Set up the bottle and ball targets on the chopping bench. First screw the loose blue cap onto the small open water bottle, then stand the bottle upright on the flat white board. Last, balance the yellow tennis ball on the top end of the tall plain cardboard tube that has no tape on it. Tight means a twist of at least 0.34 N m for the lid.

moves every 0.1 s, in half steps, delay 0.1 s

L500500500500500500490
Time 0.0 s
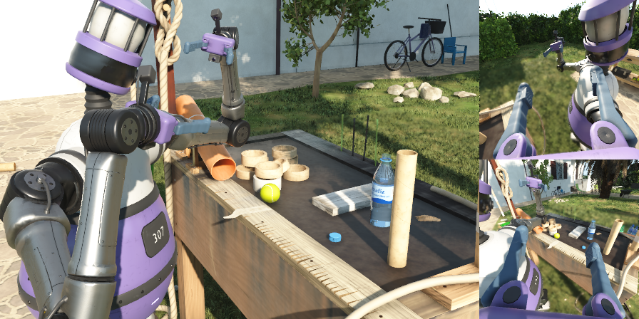C519 R471555487538510592587530461100e438622404 L478538582482508402404477516100e491611658

L510512497503496498500
L524528493508490498478
L545546486514484497500
L568562478521478493492
L580570471526476492500
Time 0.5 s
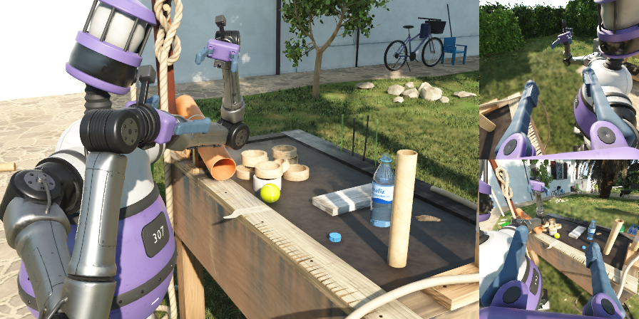C519 R471555487538510592587530461100e438622404 L486546580491517402403478505073e491613658

L581572468528478496494
L582572470529476498500
L583570472529476498496
L581572473527476499500
L582574475527474499497
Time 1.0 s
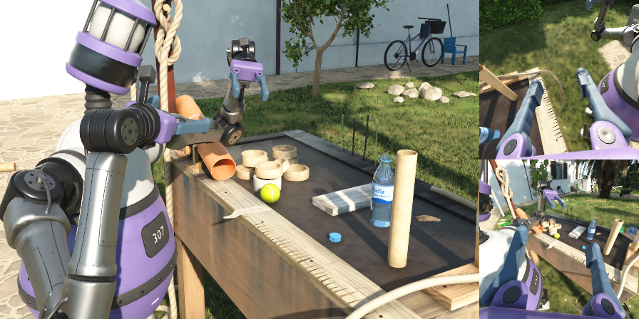C519 R471555487538510592587530461100e438622404 L508566571512541410403484480060e486611662

L581574477526474501500e490460515
L578576479524474502500e509478500
L575580483524472502500e527496483
L573582487524470505497
L570584490521468504500
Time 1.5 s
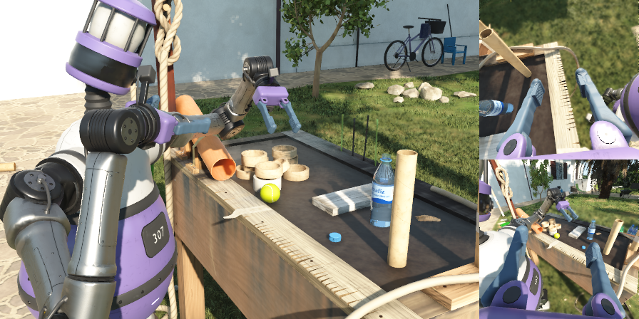C519 R471555487538510592587530461100e438622404 L530587565531562428412490454055e487604663

L567588497519468505500
L560592501517468506500
L556596505516466507500
L550598511515464506500
L546598516512464505497
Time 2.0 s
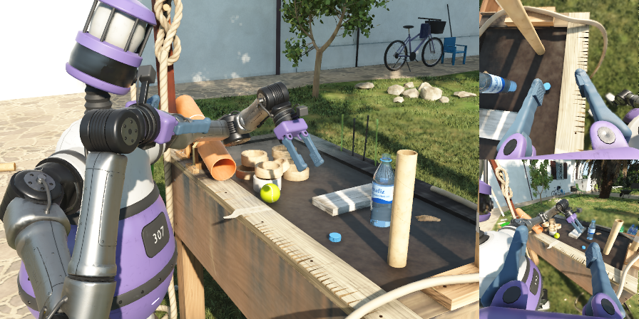C519 R471555487538510592587530461100e438622404 L547613565545575451430494429054e493610657

L539600520509464504500
L532602524507462505500
L528604525507462505500
L527604524507464505500
L520586516507472505500
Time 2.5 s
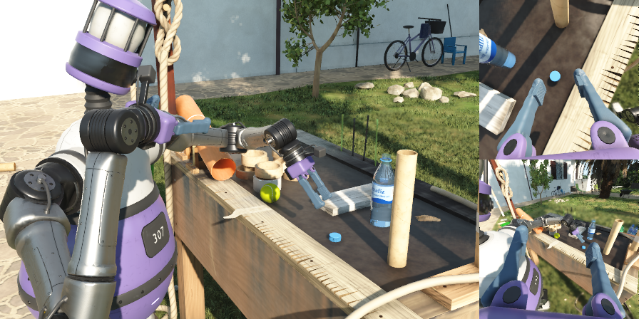C519 R471555487538510592587530461100e438622404 L555638571553580472456498410051e492618655

L516556507505482504500
L510530501502490503500
hold
hold
hold
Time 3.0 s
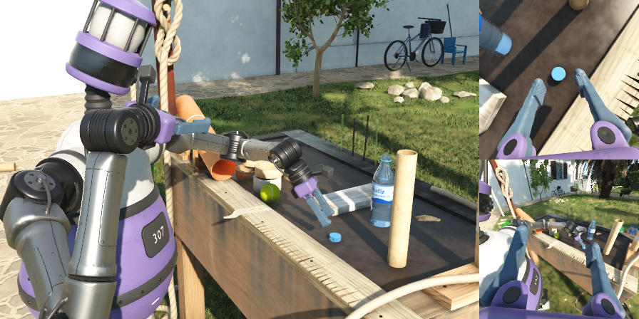C519 R471555487538510592587530461100e438622404 L559652573554583483470500404051e493624651

hold
L516520500
L531542498500498500500
L533548497
L524542498
L515532498
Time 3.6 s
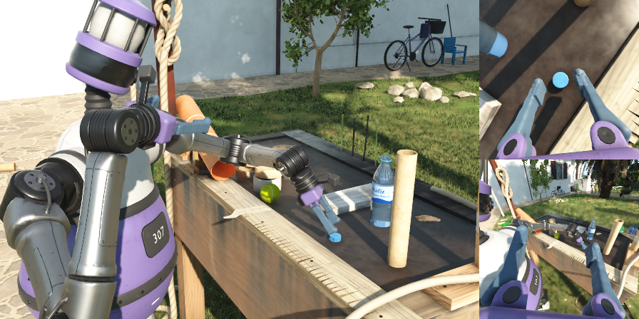C519 R471555487538510592587530461100e438622404 L564658572554583484471500404051e494627649

L508522498
L503512498
hold
hold
L500498500500500500460
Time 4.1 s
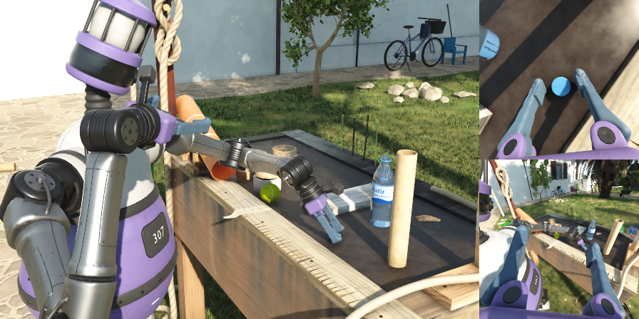C519 R471555487538510592587530461100e438622404 L567664572554583484471500404051e494629648

L500500500500500500460
L500500500500500500460
L500500500500500500460
L500500500500500500469
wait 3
L508468509500494500500
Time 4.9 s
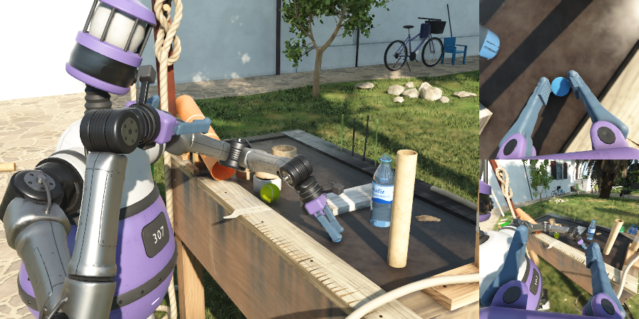C519 R471555487538510592587530461100e438622404 L567664572554583484471500404031e494629648

L516434521500488500500
L526418534500484500500
L533414543500482500500
L540414546500484500500
L542412545500484500500
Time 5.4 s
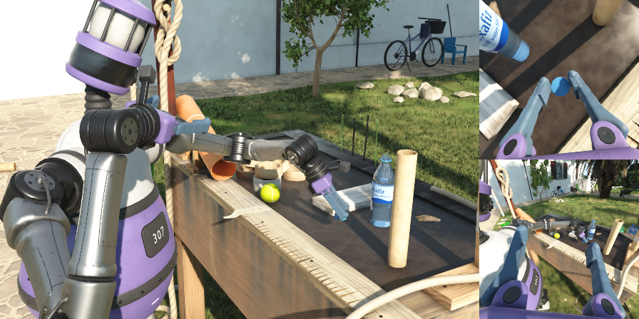C519 R471555487538510592587530461100e438622404 L572648579555583490482500402031e497623648

L541412544500486500500
L540410539502486499500
L543408536502488499500
L544408533500488500500
L541418528500488500500
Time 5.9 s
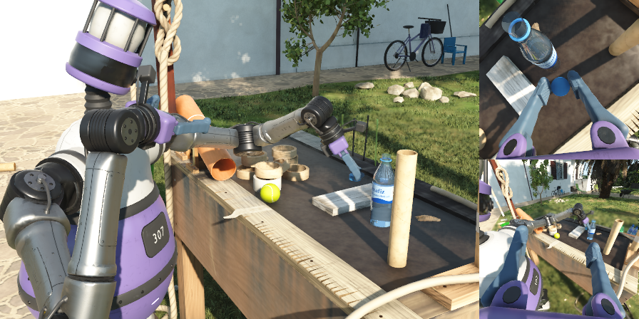C519 R471555487538510592587530461100e438622404 L584623590556583497495500400031e504615644

L540430521502490499500
L535452513501494497500
L526474506499496498500
L515490503
L505496502502498499500
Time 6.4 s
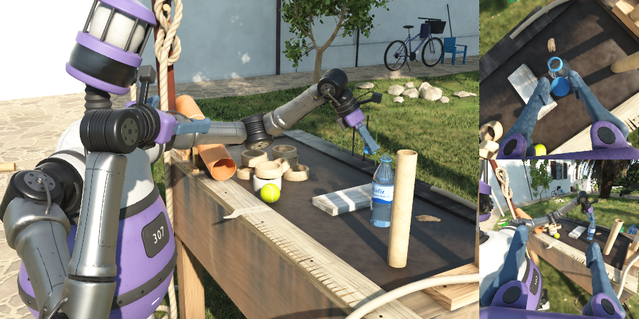C519 R471555487538510592587530461100e438622404 L593607595556583501502500400031e511607636

hold
hold
hold
L500502500
hold
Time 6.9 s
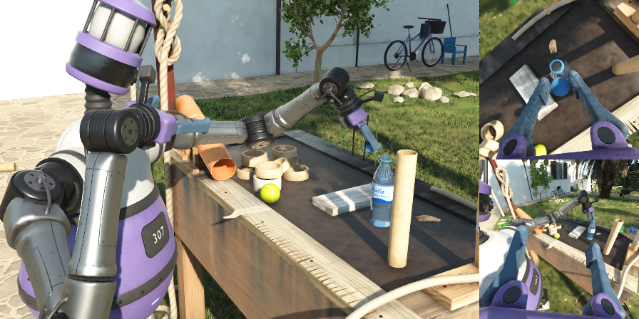C519 R471555487538510592587530461100e438622404 L594606595556583502504500400031e512606636

hold
hold
L520500503
L540500505
L544502505
L540502505
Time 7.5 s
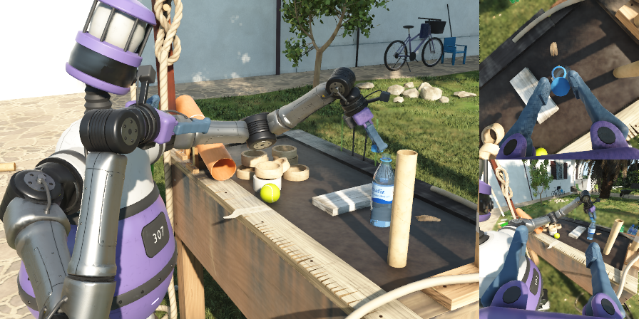C519 R471555487538510592587530461100e438622404 L599607596556583502504500400031e513605634

L528506505
L520508503499498498500
L510510501
L503512501
L498512501
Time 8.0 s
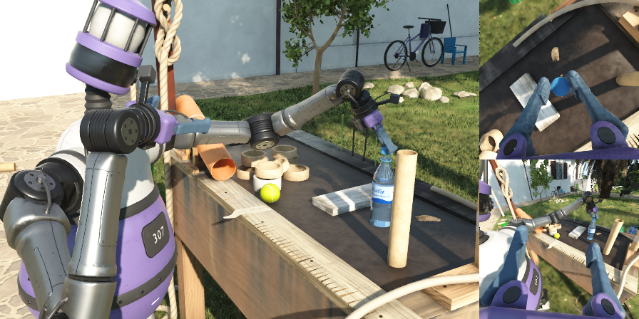C519 R471555487538510592587530461100e438622404 L605609597556583502505500400031e515605630

L498512501
L500508500
hold
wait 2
L500504500
L500508500500500500515
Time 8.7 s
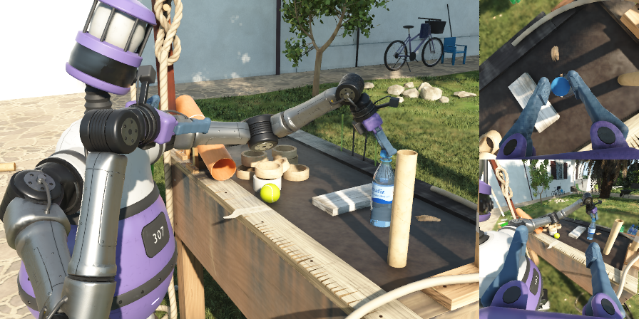C519 R471555487538510592587530461100e438622404 L605611597556583502505500400031e515606631

hold
hold
hold
L497498499500502500532
L482488496500510491500
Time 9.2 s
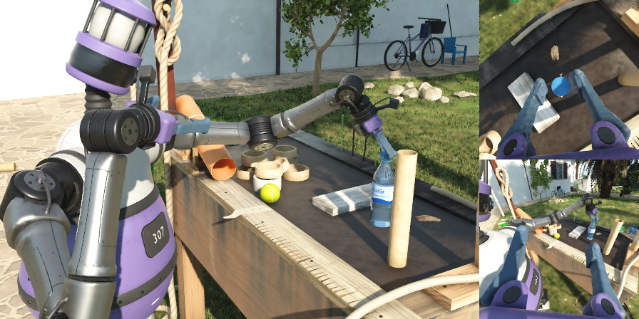C519 R471555487538510592587530461100e438622404 L605612597556583502505500400046e514606631

L466480496500520484527
L457490497500526479500
L459504496497528479506
L463520496495528480500
L466530496495526480504
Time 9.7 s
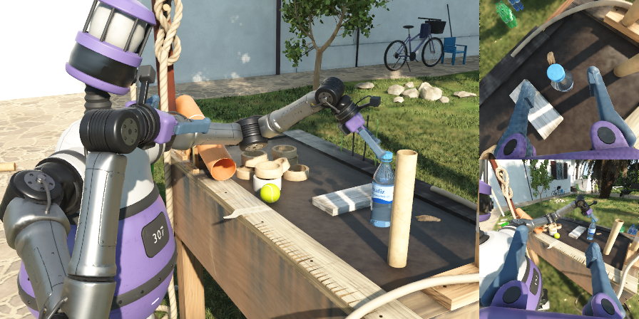C519 R471555487538510592587530461100e438622404 L597610596567573491486500401093e506610644

L470538501494526478500
L475542505492526477500
L482546508491524475500
L488550511490522474503
L498552517487518473500
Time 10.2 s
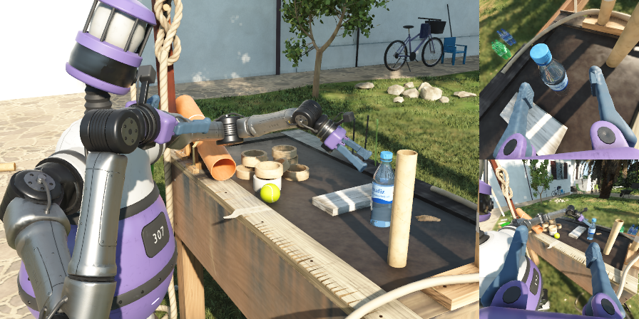C519 R471555487538510592587530461100e438622404 L589619596576558472465500406097e486611662

L506554522483516470500
L513556527483512470500
L516554525484510472500
L514540517487508477500
L508524509492506486500
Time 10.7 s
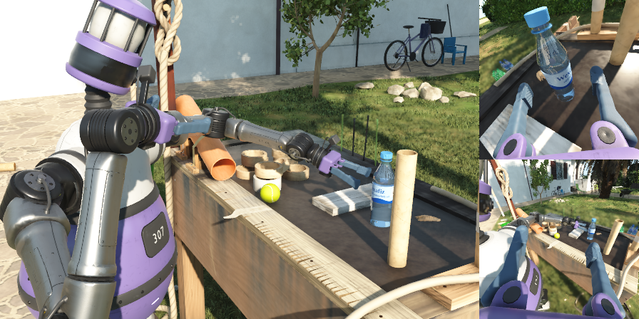C519 R471555487538510592587530461100e438622404 L591635603583529453451500413100e476607668

L504510503496502493500
hold
L500502500
hold
R500500500498500497500 L503500498
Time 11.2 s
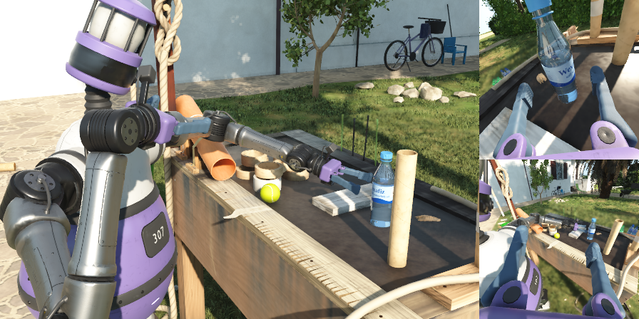C519 R471555487538510592587530461100e438622404 L592639604584521450449500414100e476609668

R500500500491498475500 L521504488
R500500500481494453500 L539510476
R502500499478494444500 L548512471
R502500499472492431500 L550514470
R498500501464490415500 L550512470500500500460
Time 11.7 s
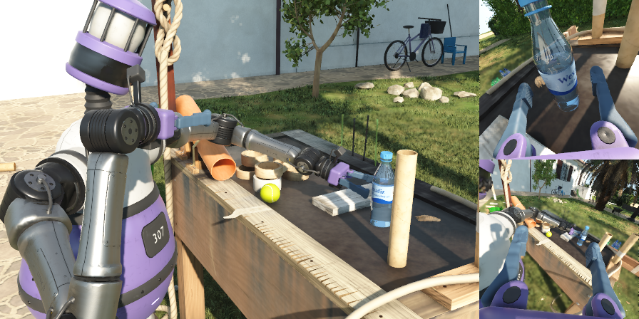C519 R471555487538510592592499462100e441624406 L599641599584521450449500414100e483612663

R500500500459490403500e534512531 L536508478500500500460
R500500500460490401500 L516504491500500500460
R499500503458490402500 L503502501500500500460
R498500501458490400500 L498500501500500500481
R500500500459490399500e529508532
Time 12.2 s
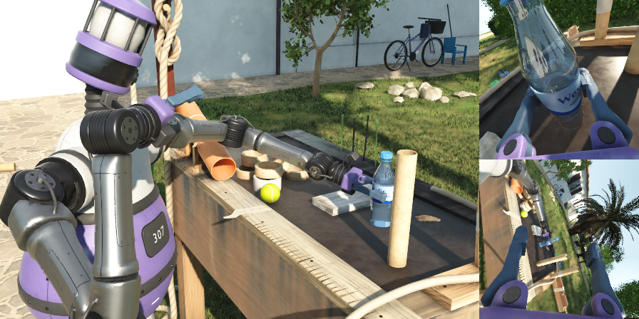C519 R471555487538510592555418486100e449627414 L606642595584521450448500414061e491611658

R502500499460490401500
R501500502469492428500
R500498500487496468500
R500500500496500493500
hold
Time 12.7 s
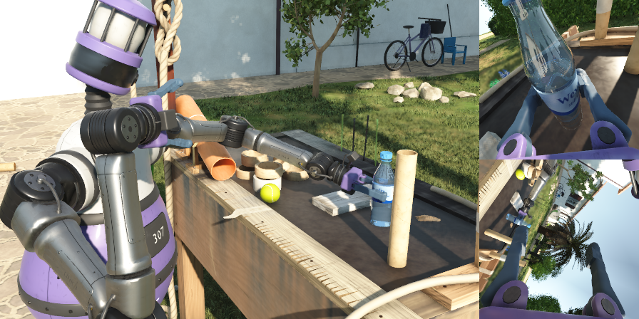C519 R471555487538510592487402516100e455628420 L606642595584521450448500414054e491612658

R498500501500500500490
R506504503497500502500 L497490495501504502500
R517510506490498503500 L492476491501508502500
R525508507483498503500 L486464487499512498500e504446507
R530500504473496506489 L465464471500516500500e496458509
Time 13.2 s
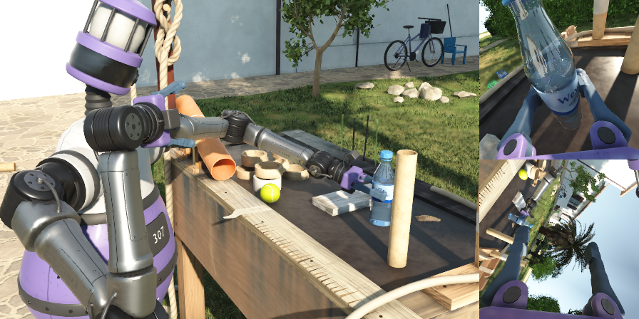C519 R473556488538514592488403520090e455627420 L606641594582522447446500416054e492606659

R534492504465496508482 L451468454500518500500e491464512
R536484498463494507500 L445478446500518500500
R535480497463494507494 L442488441500518500500
R533476497464494506500e510400490 L442492441499518498500
R533476497464492506496e494394481 L441496439499518498500
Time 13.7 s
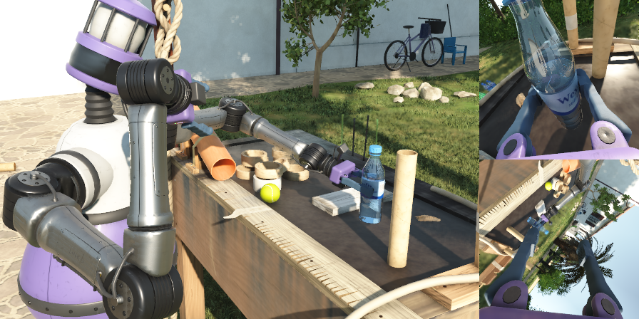C519 R483554488531544585492413548066e462606418 L593634582573522435433500426054e490598661

R532476496464492506500e487392485 L441498439500518500500
R532478496464494506497e490396499 L441500439500518500500
R534482499464494506500e492400511 L441504439498520501500
R537486504464492504497e494404522 L441502439498520501500
R539492508464492504500e493410529 L443502440500520500500
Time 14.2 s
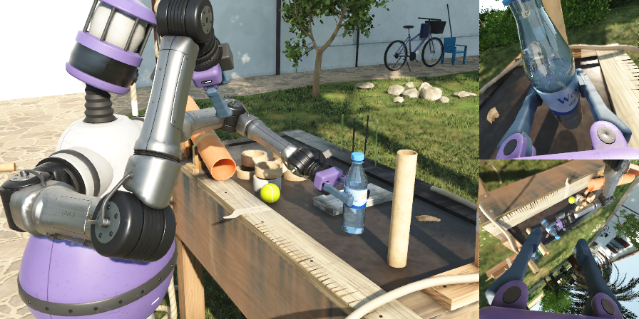C519 R491548487522569568493431572059e460577417 L579634567562522425423500437054e489598662

R541498511464492506500e494414538 L442506438500520500500
R544508517464492506500e499424547 L442504438500520500500
R549520525464492504497e504434555 L441506439500520500500
R555538536465492503500e505440562 L442504441500522500500
R556554542466494505500e507450565 L442506441500522500500
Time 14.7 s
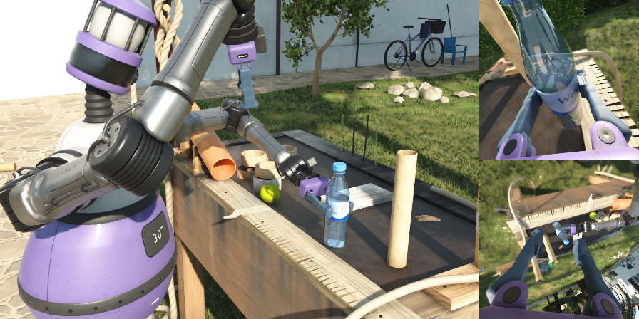C519 R504548492511591539489462592053e460555429 L561636549545522413411500454054e493598659

R554570548471494505500e508462564 L442506438500522500500
R550580552477496504500e513478559 L443506440500522500500
R545588551480498502500e525502553 L442504438500524500500
R540590551485498502500e533520546 L442502438500524500500
R535594549488498502500 L443504440502522499500
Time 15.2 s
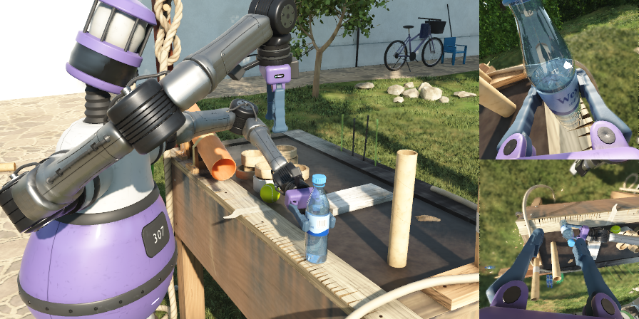C519 R517565503505599516486485598053e464547446 L547638534527522406404500472054e500598652

R530596545490498503500 L443502440500522500500
R523598540490498503500 L442500441500522500500
R518592531490498503500 L447500447500518500500
R511568519490498503500 L462500462500512500500
R503540510494498501500 L476498477500508500500
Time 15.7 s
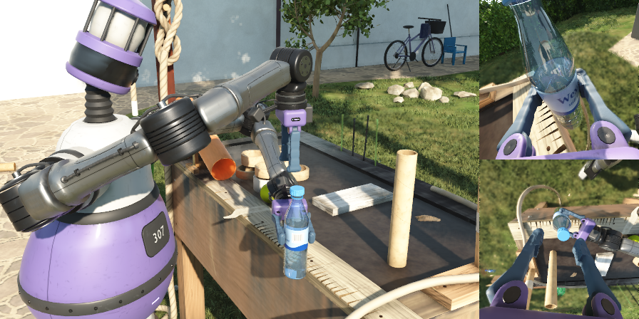C519 R526594515501600503484497599053e473556456 L530639516506522403400500494054e509597642

R499518503
L496498497
R500498500500500500500
hold
hold
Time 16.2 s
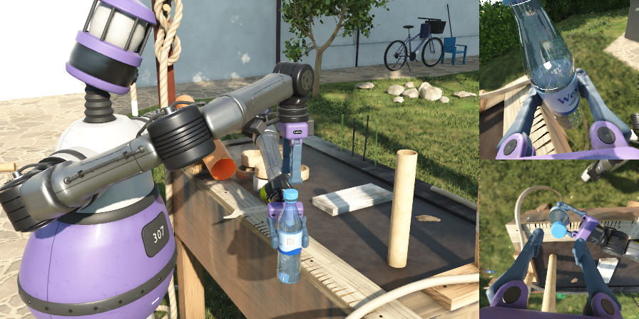C519 R527599517500600500483500599053e474559458 L527639513503522402400500497054e510597640

hold
R496526497
R496552497
R497552499
R497538499
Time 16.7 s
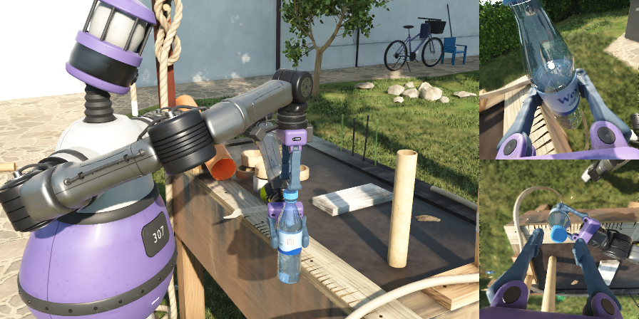C519 R527605516500600500483500599053e475561456 L527639513503522402400500497054e510597640

R497520499
hold
hold
R501498502500500500460
R501498502500500500460
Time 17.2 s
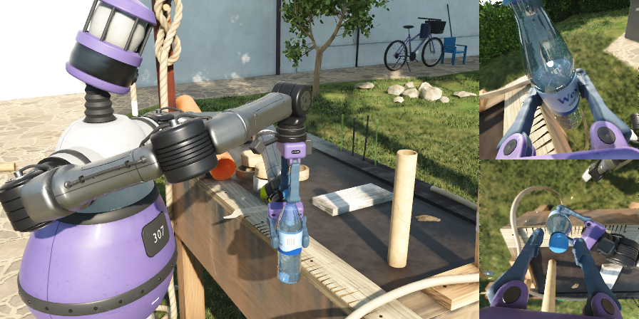C519 R526610516500600500483500599053e476563455 L527639513503522402400500497054e510597640

R500500500500500500460
R499500498500500500460
R499500498500500500490
R500500500500500500490
R500500500497500499490
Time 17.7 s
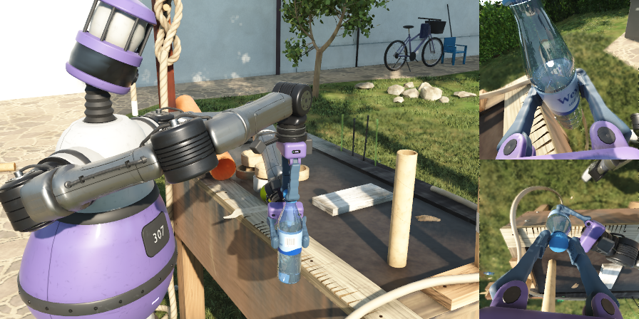C519 R526610516500600501483499599031e476563455 L527639513503522402400500497054e510597640

hold
R500500500500500500500
hold
hold
hold
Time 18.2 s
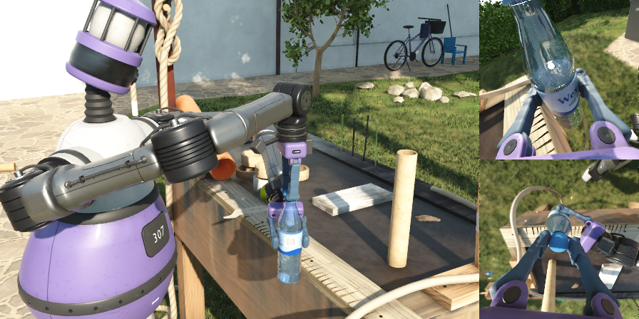C519 R526610516500600500483500599031e476563455 L527639513503522402400500497054e510597640

hold
R500500500500546500500e493482504
R499500498500594500500
R497500499500608500500
R500500500498608501500
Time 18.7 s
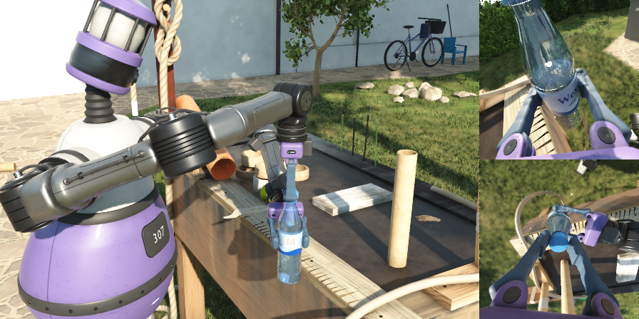C519 R526610516500600501517499598031e475561455 L527639513502522403400500497054e511597640

R500500500498610501500 L501498502
R499500498498610501500
R499500498500610500500
R499500498498610501500e488474511
R497500499498610501500
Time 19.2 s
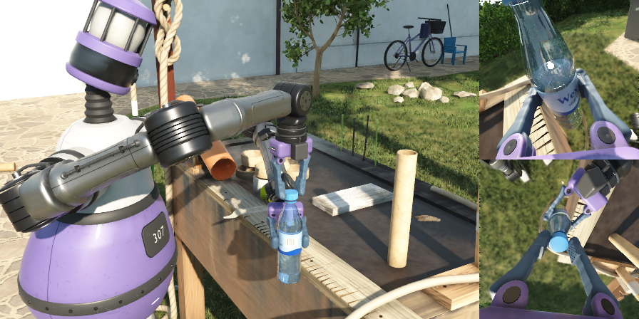C519 R527610516500600501594499535031e473557457 L527639513502522403400500498054e511597640

R497500499498610501500
R497500499500610500500
R497500499500610500500
R497500499501610502500e488476516
R498500501499610503500
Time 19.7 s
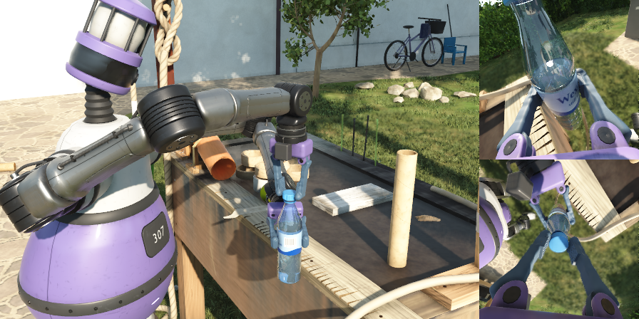C519 R527610516501600500583500445031e470550459 L527639513502522402400501498054e510597640

R497500502498610501500
R497502502498608501500
R496502500500608500500e483472523
R496500500500610500500
R497500502498610501500
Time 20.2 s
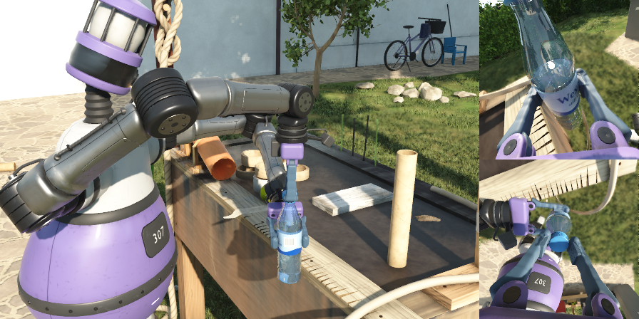C519 R527610516500600501484501401031e466544464 L527639513503522402400501498054e510598640

R497500502498610501500e494488517
R498500501498610501500e496494509
R498502501500610500500e498496505
R498500501500610500500e500502500
R498500501500602500500
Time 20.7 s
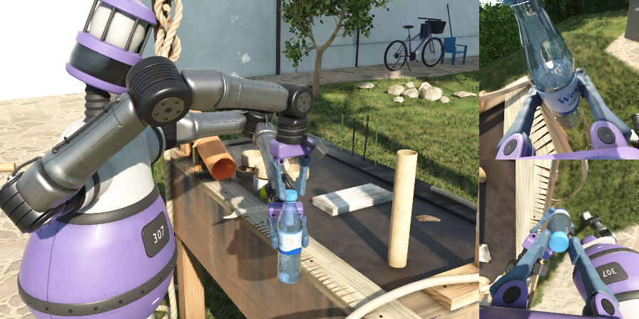C519 R527611516500600500407500464031e464541468 L527639513502521402400501498054e510597640

R498500501500566500500
L503498501500496500500
R500498500500508500500
hold
R499498498500504500521
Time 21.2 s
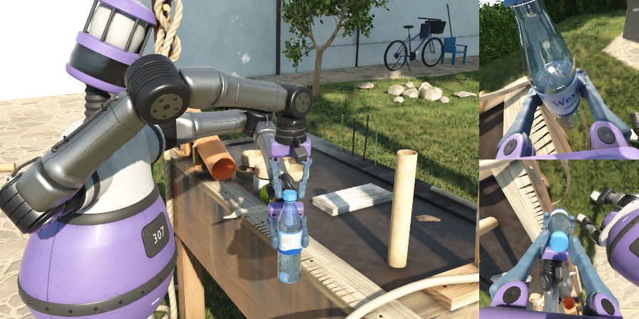C519 R526611516500600500401500511031e463540469 L527639513501521402400500499053e511596639

hold
R498498501
hold
R499496498
R493470483
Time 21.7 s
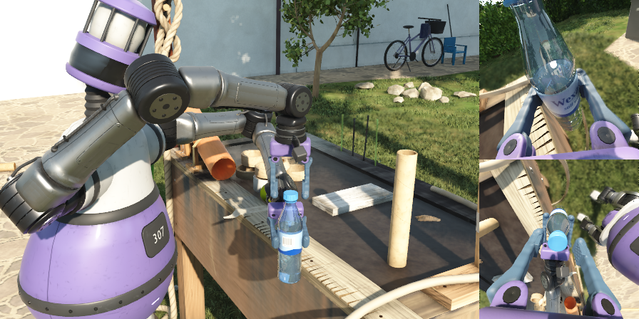C519 R526610516500600500401500512052e463540469 L527639513503522402400500497053e510598640

R485444465 L500498504
R473448444 L507498521500494500500
R466468427 L520498544500486500500
R465486421 L533496571500478500500
R466494423 L542494591500474500500
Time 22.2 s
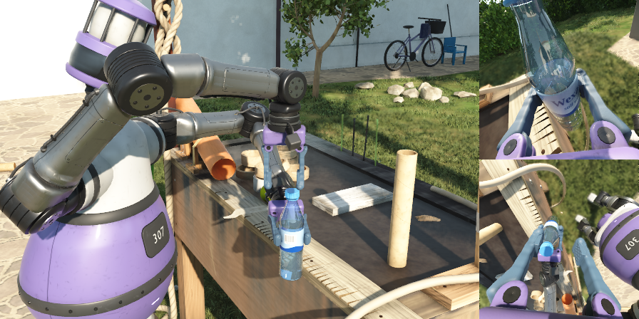C519 R521600505501600500401501513052e456533459 L529639518508522403400500492053e507598645

R474498441 L544494599500472500500
R484500463 L543492602500470500500
R493502483 L544492604500468500500
L546492603500470500500
L546492603500470500500
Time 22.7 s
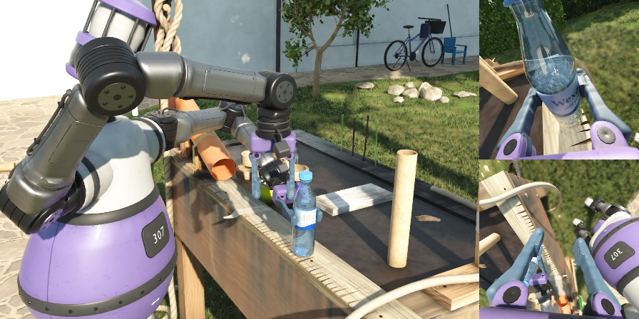C519 R515600491501600500401501513052e449531448 L541637545534522409406500465053e488599663

L546488603499468498500
L546488603499468498500
L549488603500468500500
L551488602500468500500
L553488603500468500500
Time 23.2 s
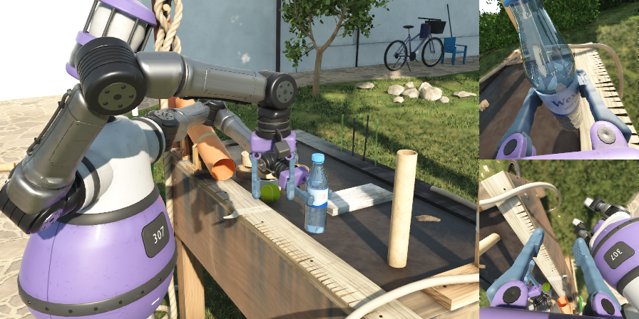C519 R515600491500600500401500513052e449531448 L554635573560522423421500439053e471595672

L552488601500468500500
L554488600500466500500
L555486602500466500500
L557488601500466500500
L559488600500464500500
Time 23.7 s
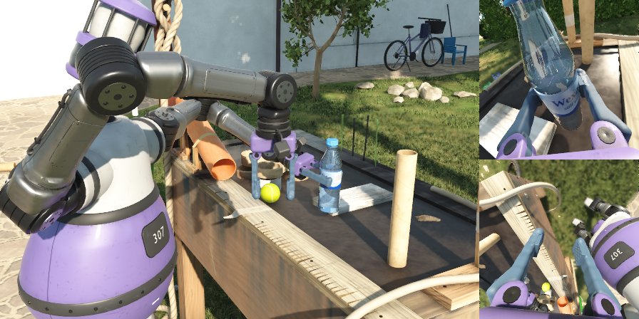C519 R515600491500600500401500513052e449531448 L569632601580522445443500418053e463591674

L559490597500462500500
L559492593500462500500
L558494587500462500500
L554496575499460498500
L544500562500462500500
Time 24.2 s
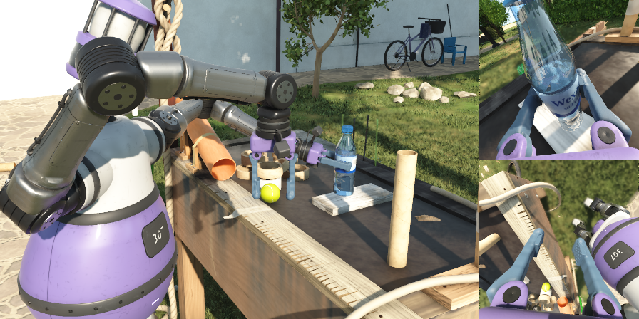C519 R515600491500600500401500513052e449531448 L586629627595522476475500403053e466590673

L528506537500472500500
L511506515500484500500
L501502502500492500500
hold
L499498498
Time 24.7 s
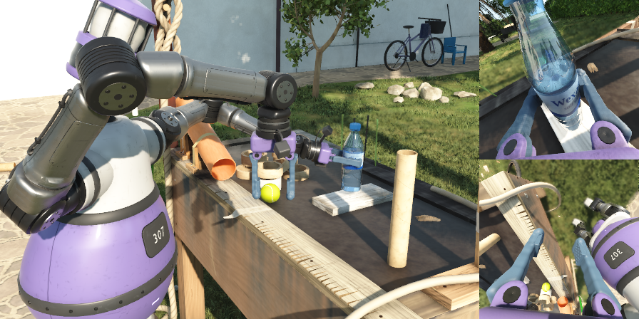C519 R515600491500600500401500513052e449531448 L593631637598522498498500400053e470593672

hold
L500502500
L499514498
L498524497
L499524498
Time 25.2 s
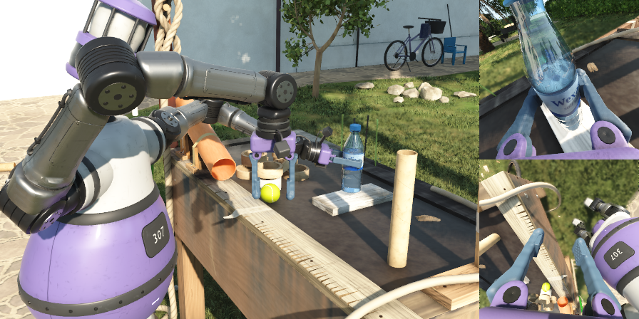C519 R515600491500600500401500513052e449531448 L593632637598522498497500400053e471594672

L500516500
L499506498
hold
hold
hold
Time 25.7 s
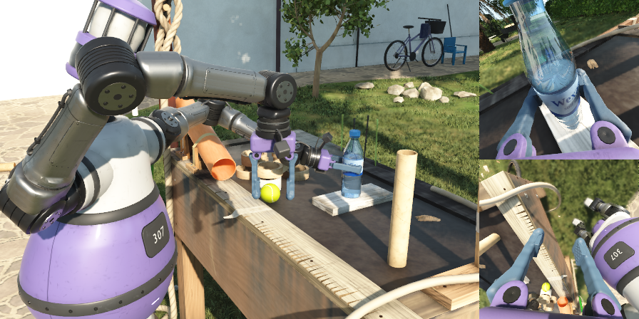C519 R515600491500600500401500513052e449531448 L593636637598521498498500400053e472595671

L500502500498500501527
hold
L499502498500500500500
hold
hold
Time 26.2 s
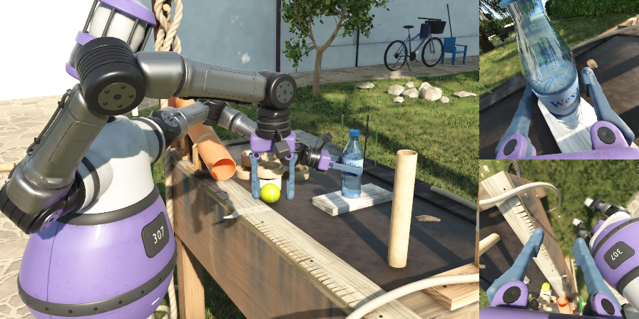C519 R515600491500600500401500513052e449531448 L593636637598521498498500400080e472595671

hold
L485498502498498505517
L456496499500494516500
L442498498500488525500
L446510494501484530500
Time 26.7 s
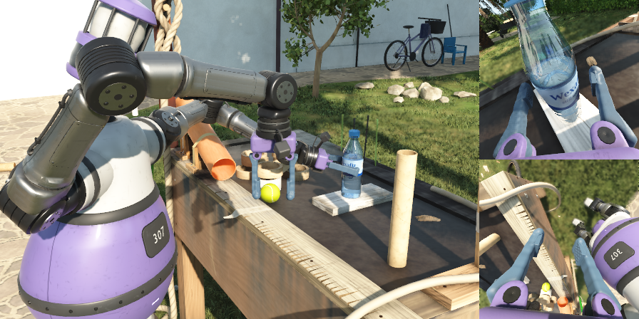C519 R515600491500600500401500513052e449531448 L588636637596527500500500400097e469592672

R500500500 L451520491498484533500
L449524492496486534500
L441524494496486534497
L429520496495486535500e479488507
L421516498493488536500e470484508
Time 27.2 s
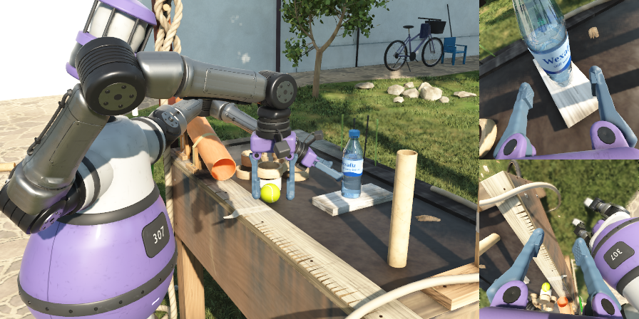C519 R515600491500600500401500513052e449531448 L573640635583554512514500401097e465587673

L413514501492488534500e466472505
L405514503493488536500
L399508504492490534500
L393504505490490535500
L391504506490490535500
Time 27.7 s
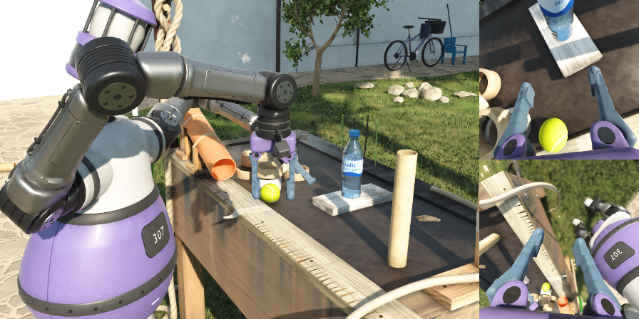C519 R515600491500600500401500513052e449531448 L548644635559579515525500403094e455579675

L394504507490490535500e442458496
L397504508489490534500e443466493
L419504507489492529500
L454504503491494521500
L481504504496496514500
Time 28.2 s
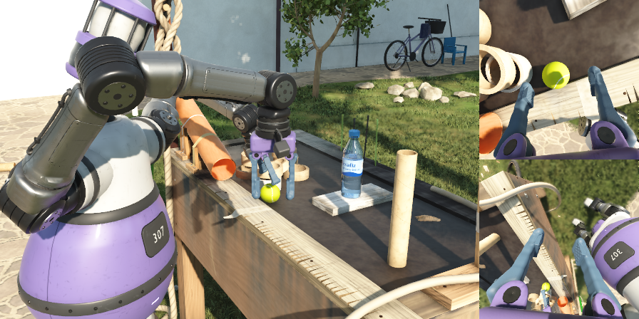C519 R515600491500600500401500513052e449531448 L520645636531594510532500405094e440568673

hold
hold
hold
L508526507500498500500
L517552514
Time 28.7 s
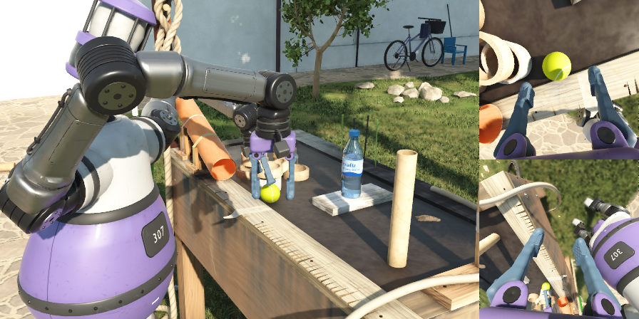C519 R515600491500600500401500513052e449531448 L518645637525596509534500406094e440568673

L520562516500498500500
L519560513500498500488
L514548508
L509536504
L505520502
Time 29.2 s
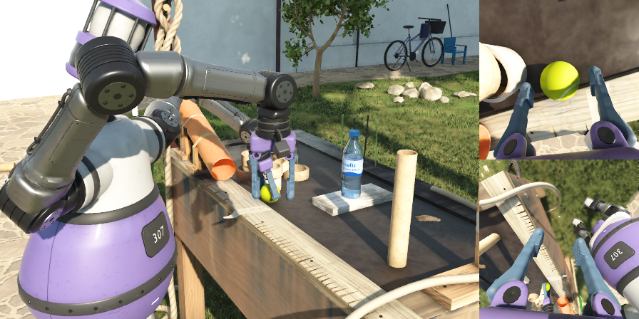C519 R515600491500600500401500513052e449531448 L522660640525596509536500407091e448572674

hold
hold
L500498500499500498477
hold
hold
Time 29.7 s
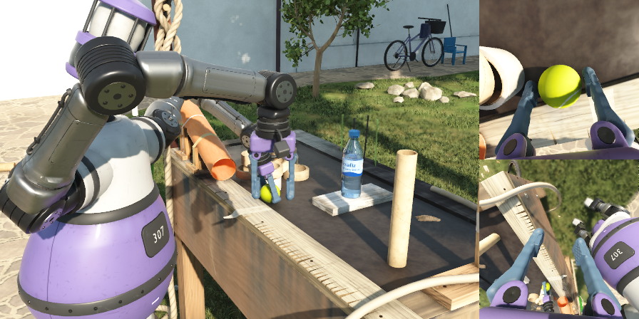C519 R515600491500600500401500513052e449531448 L523663640525596509536500407068e449573674

hold
hold
hold
L514472483503510494500
L528446464505518488500
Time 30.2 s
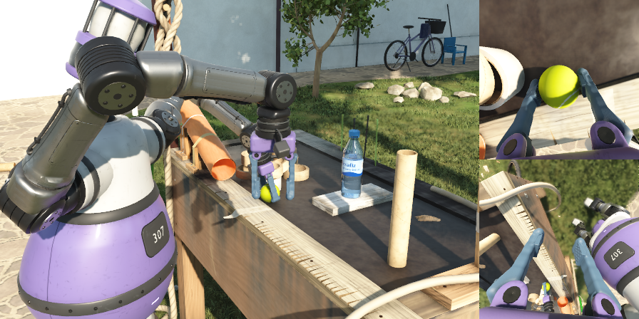C519 R515600491500600500401500513052e449531448 L523663640526596509536499407060e449573674

L544438443506522485500e516524505
L554444428505524484500e537544504
L559448421503522485500e556548498
L558450419501520486500
L556448416502520487500
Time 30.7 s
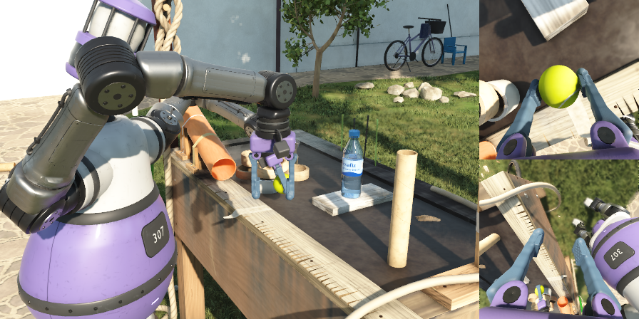C519 R515600491500600500401500513052e449531448 L535648624540591507516500401060e457580675

L554446417502520487500
L552446418500518488500
L552446418499518489500e585554464
L550442417499518489500e585548452
L546440419500518491500e585542443
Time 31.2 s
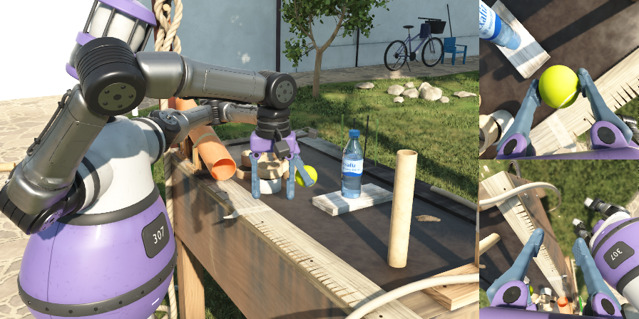C519 R515600491500600500401500513052e449531448 L550633601550587499498500400060e479597668

L544440420499516494500e584532437
L544436420499516494500
L543432421499516494500
L541430422499516494500
L537430424500516496500
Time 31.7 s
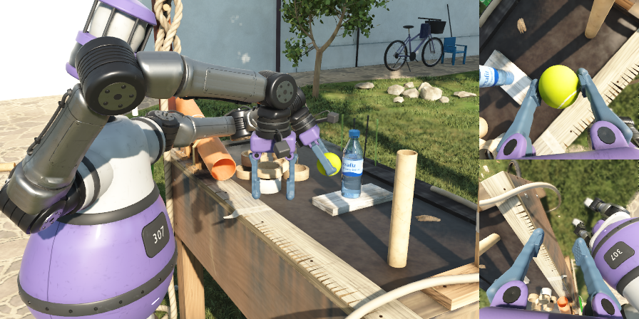C519 R515600491500600500401500513052e449531448 L563615579554583490482500402060e502604650

L536428425500516496500
L537426427498516497500
L535426428499518498500
L532430434499518498500
L530440444499516498500
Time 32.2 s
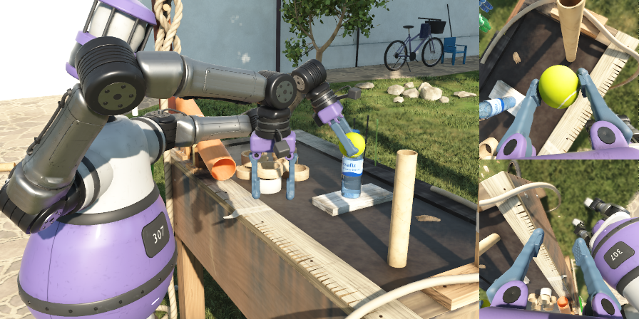C519 R515600491500600500401500513052e449531448 L573595558554582481467500406060e517597628

L528458459499512498500
L522478474498510497500
L512490489
hold
hold
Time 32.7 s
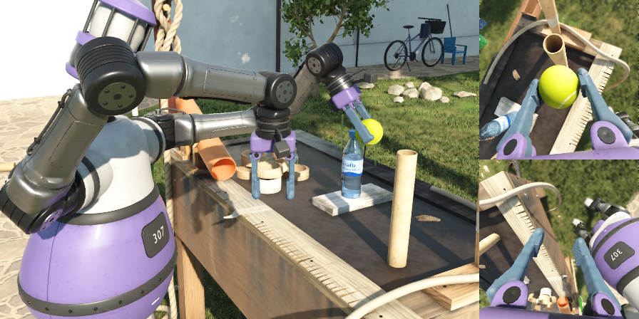C519 R515600491500600500401500513052e449531448 L579585548552581475457500410060e521591617

L500500500
hold
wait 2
L534496483
L568492466
L580494459
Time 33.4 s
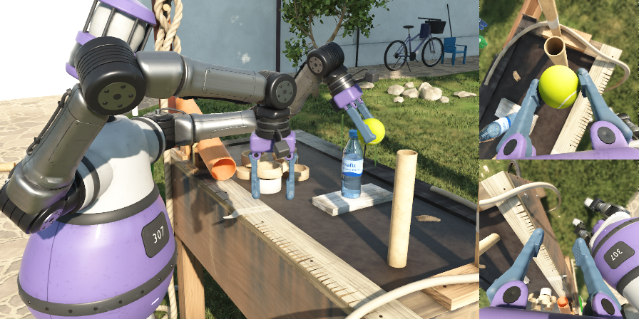C519 R515600491500600500401500513052e449531448 L580585548553581475457500410060e521590615

L577498461
L558506472
L534516483
L518518492
L507516496
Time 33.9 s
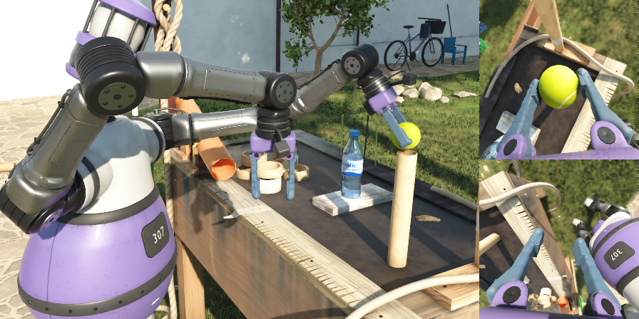C519 R515600491500600500401500513052e449531448 L598585539552582475457500410060e523585600

L500510500
hold
hold
hold
L502500499500500500522
hold
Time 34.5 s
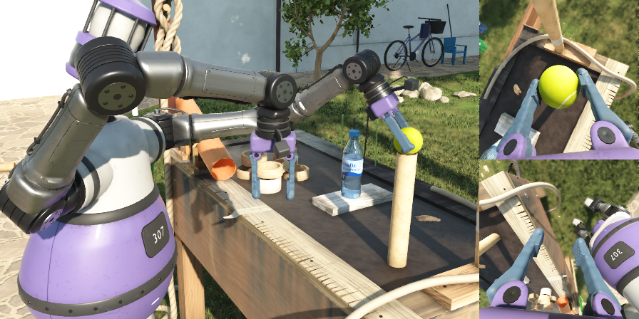C519 R515600491500600500401500513052e449531448 L600588538553581475457500410060e524587601

hold
hold
hold
hold
L497496502500500500512
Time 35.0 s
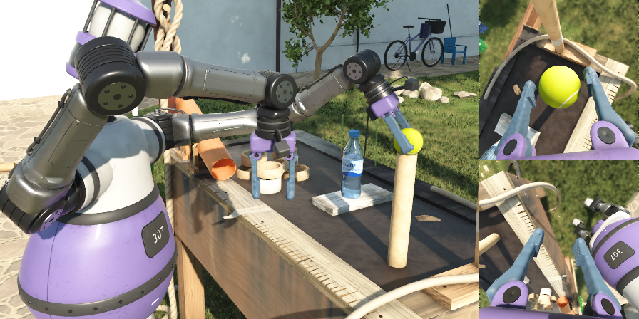C519 R515600491500600500401500513052e449531448 L600588538553581475457500410082e524587600

L482472508
L466446517
L451426523
L446420526
L456432520
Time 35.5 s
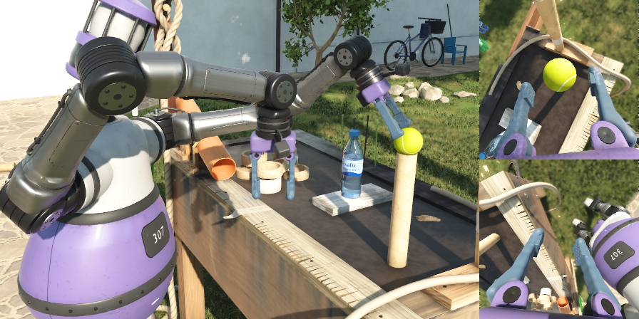C519 R515600491500600500401500513052e449531448 L593578541553581475457500410094e523583603

L471452514
L486478508
hold
hold
hold
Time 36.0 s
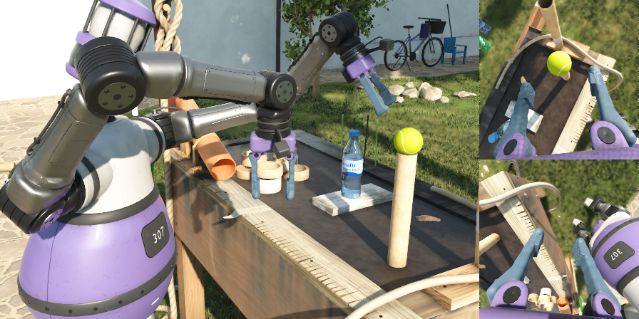C519 R515600491500600500401500513052e449531448 L586567545553581475457500410094e522577605

L500500500
hold
hold
hold
hold
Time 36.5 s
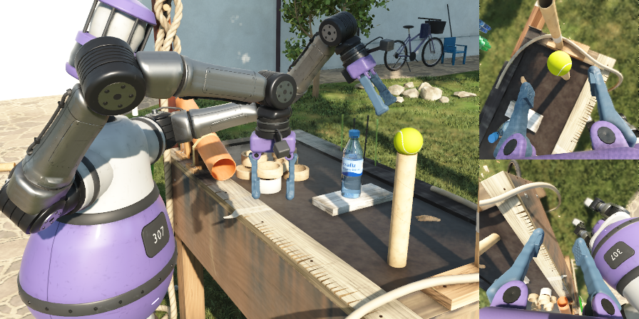C519 R515600491500600500401500513052e449531448 L586567545553581475457500410094e522577605

hold
hold
hold
hold
hold
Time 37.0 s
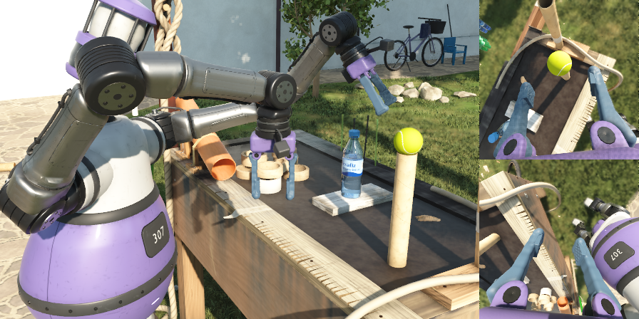C519 R515600491500600500401500513052e449531448 L586567545553581475457500410094e522577605

done
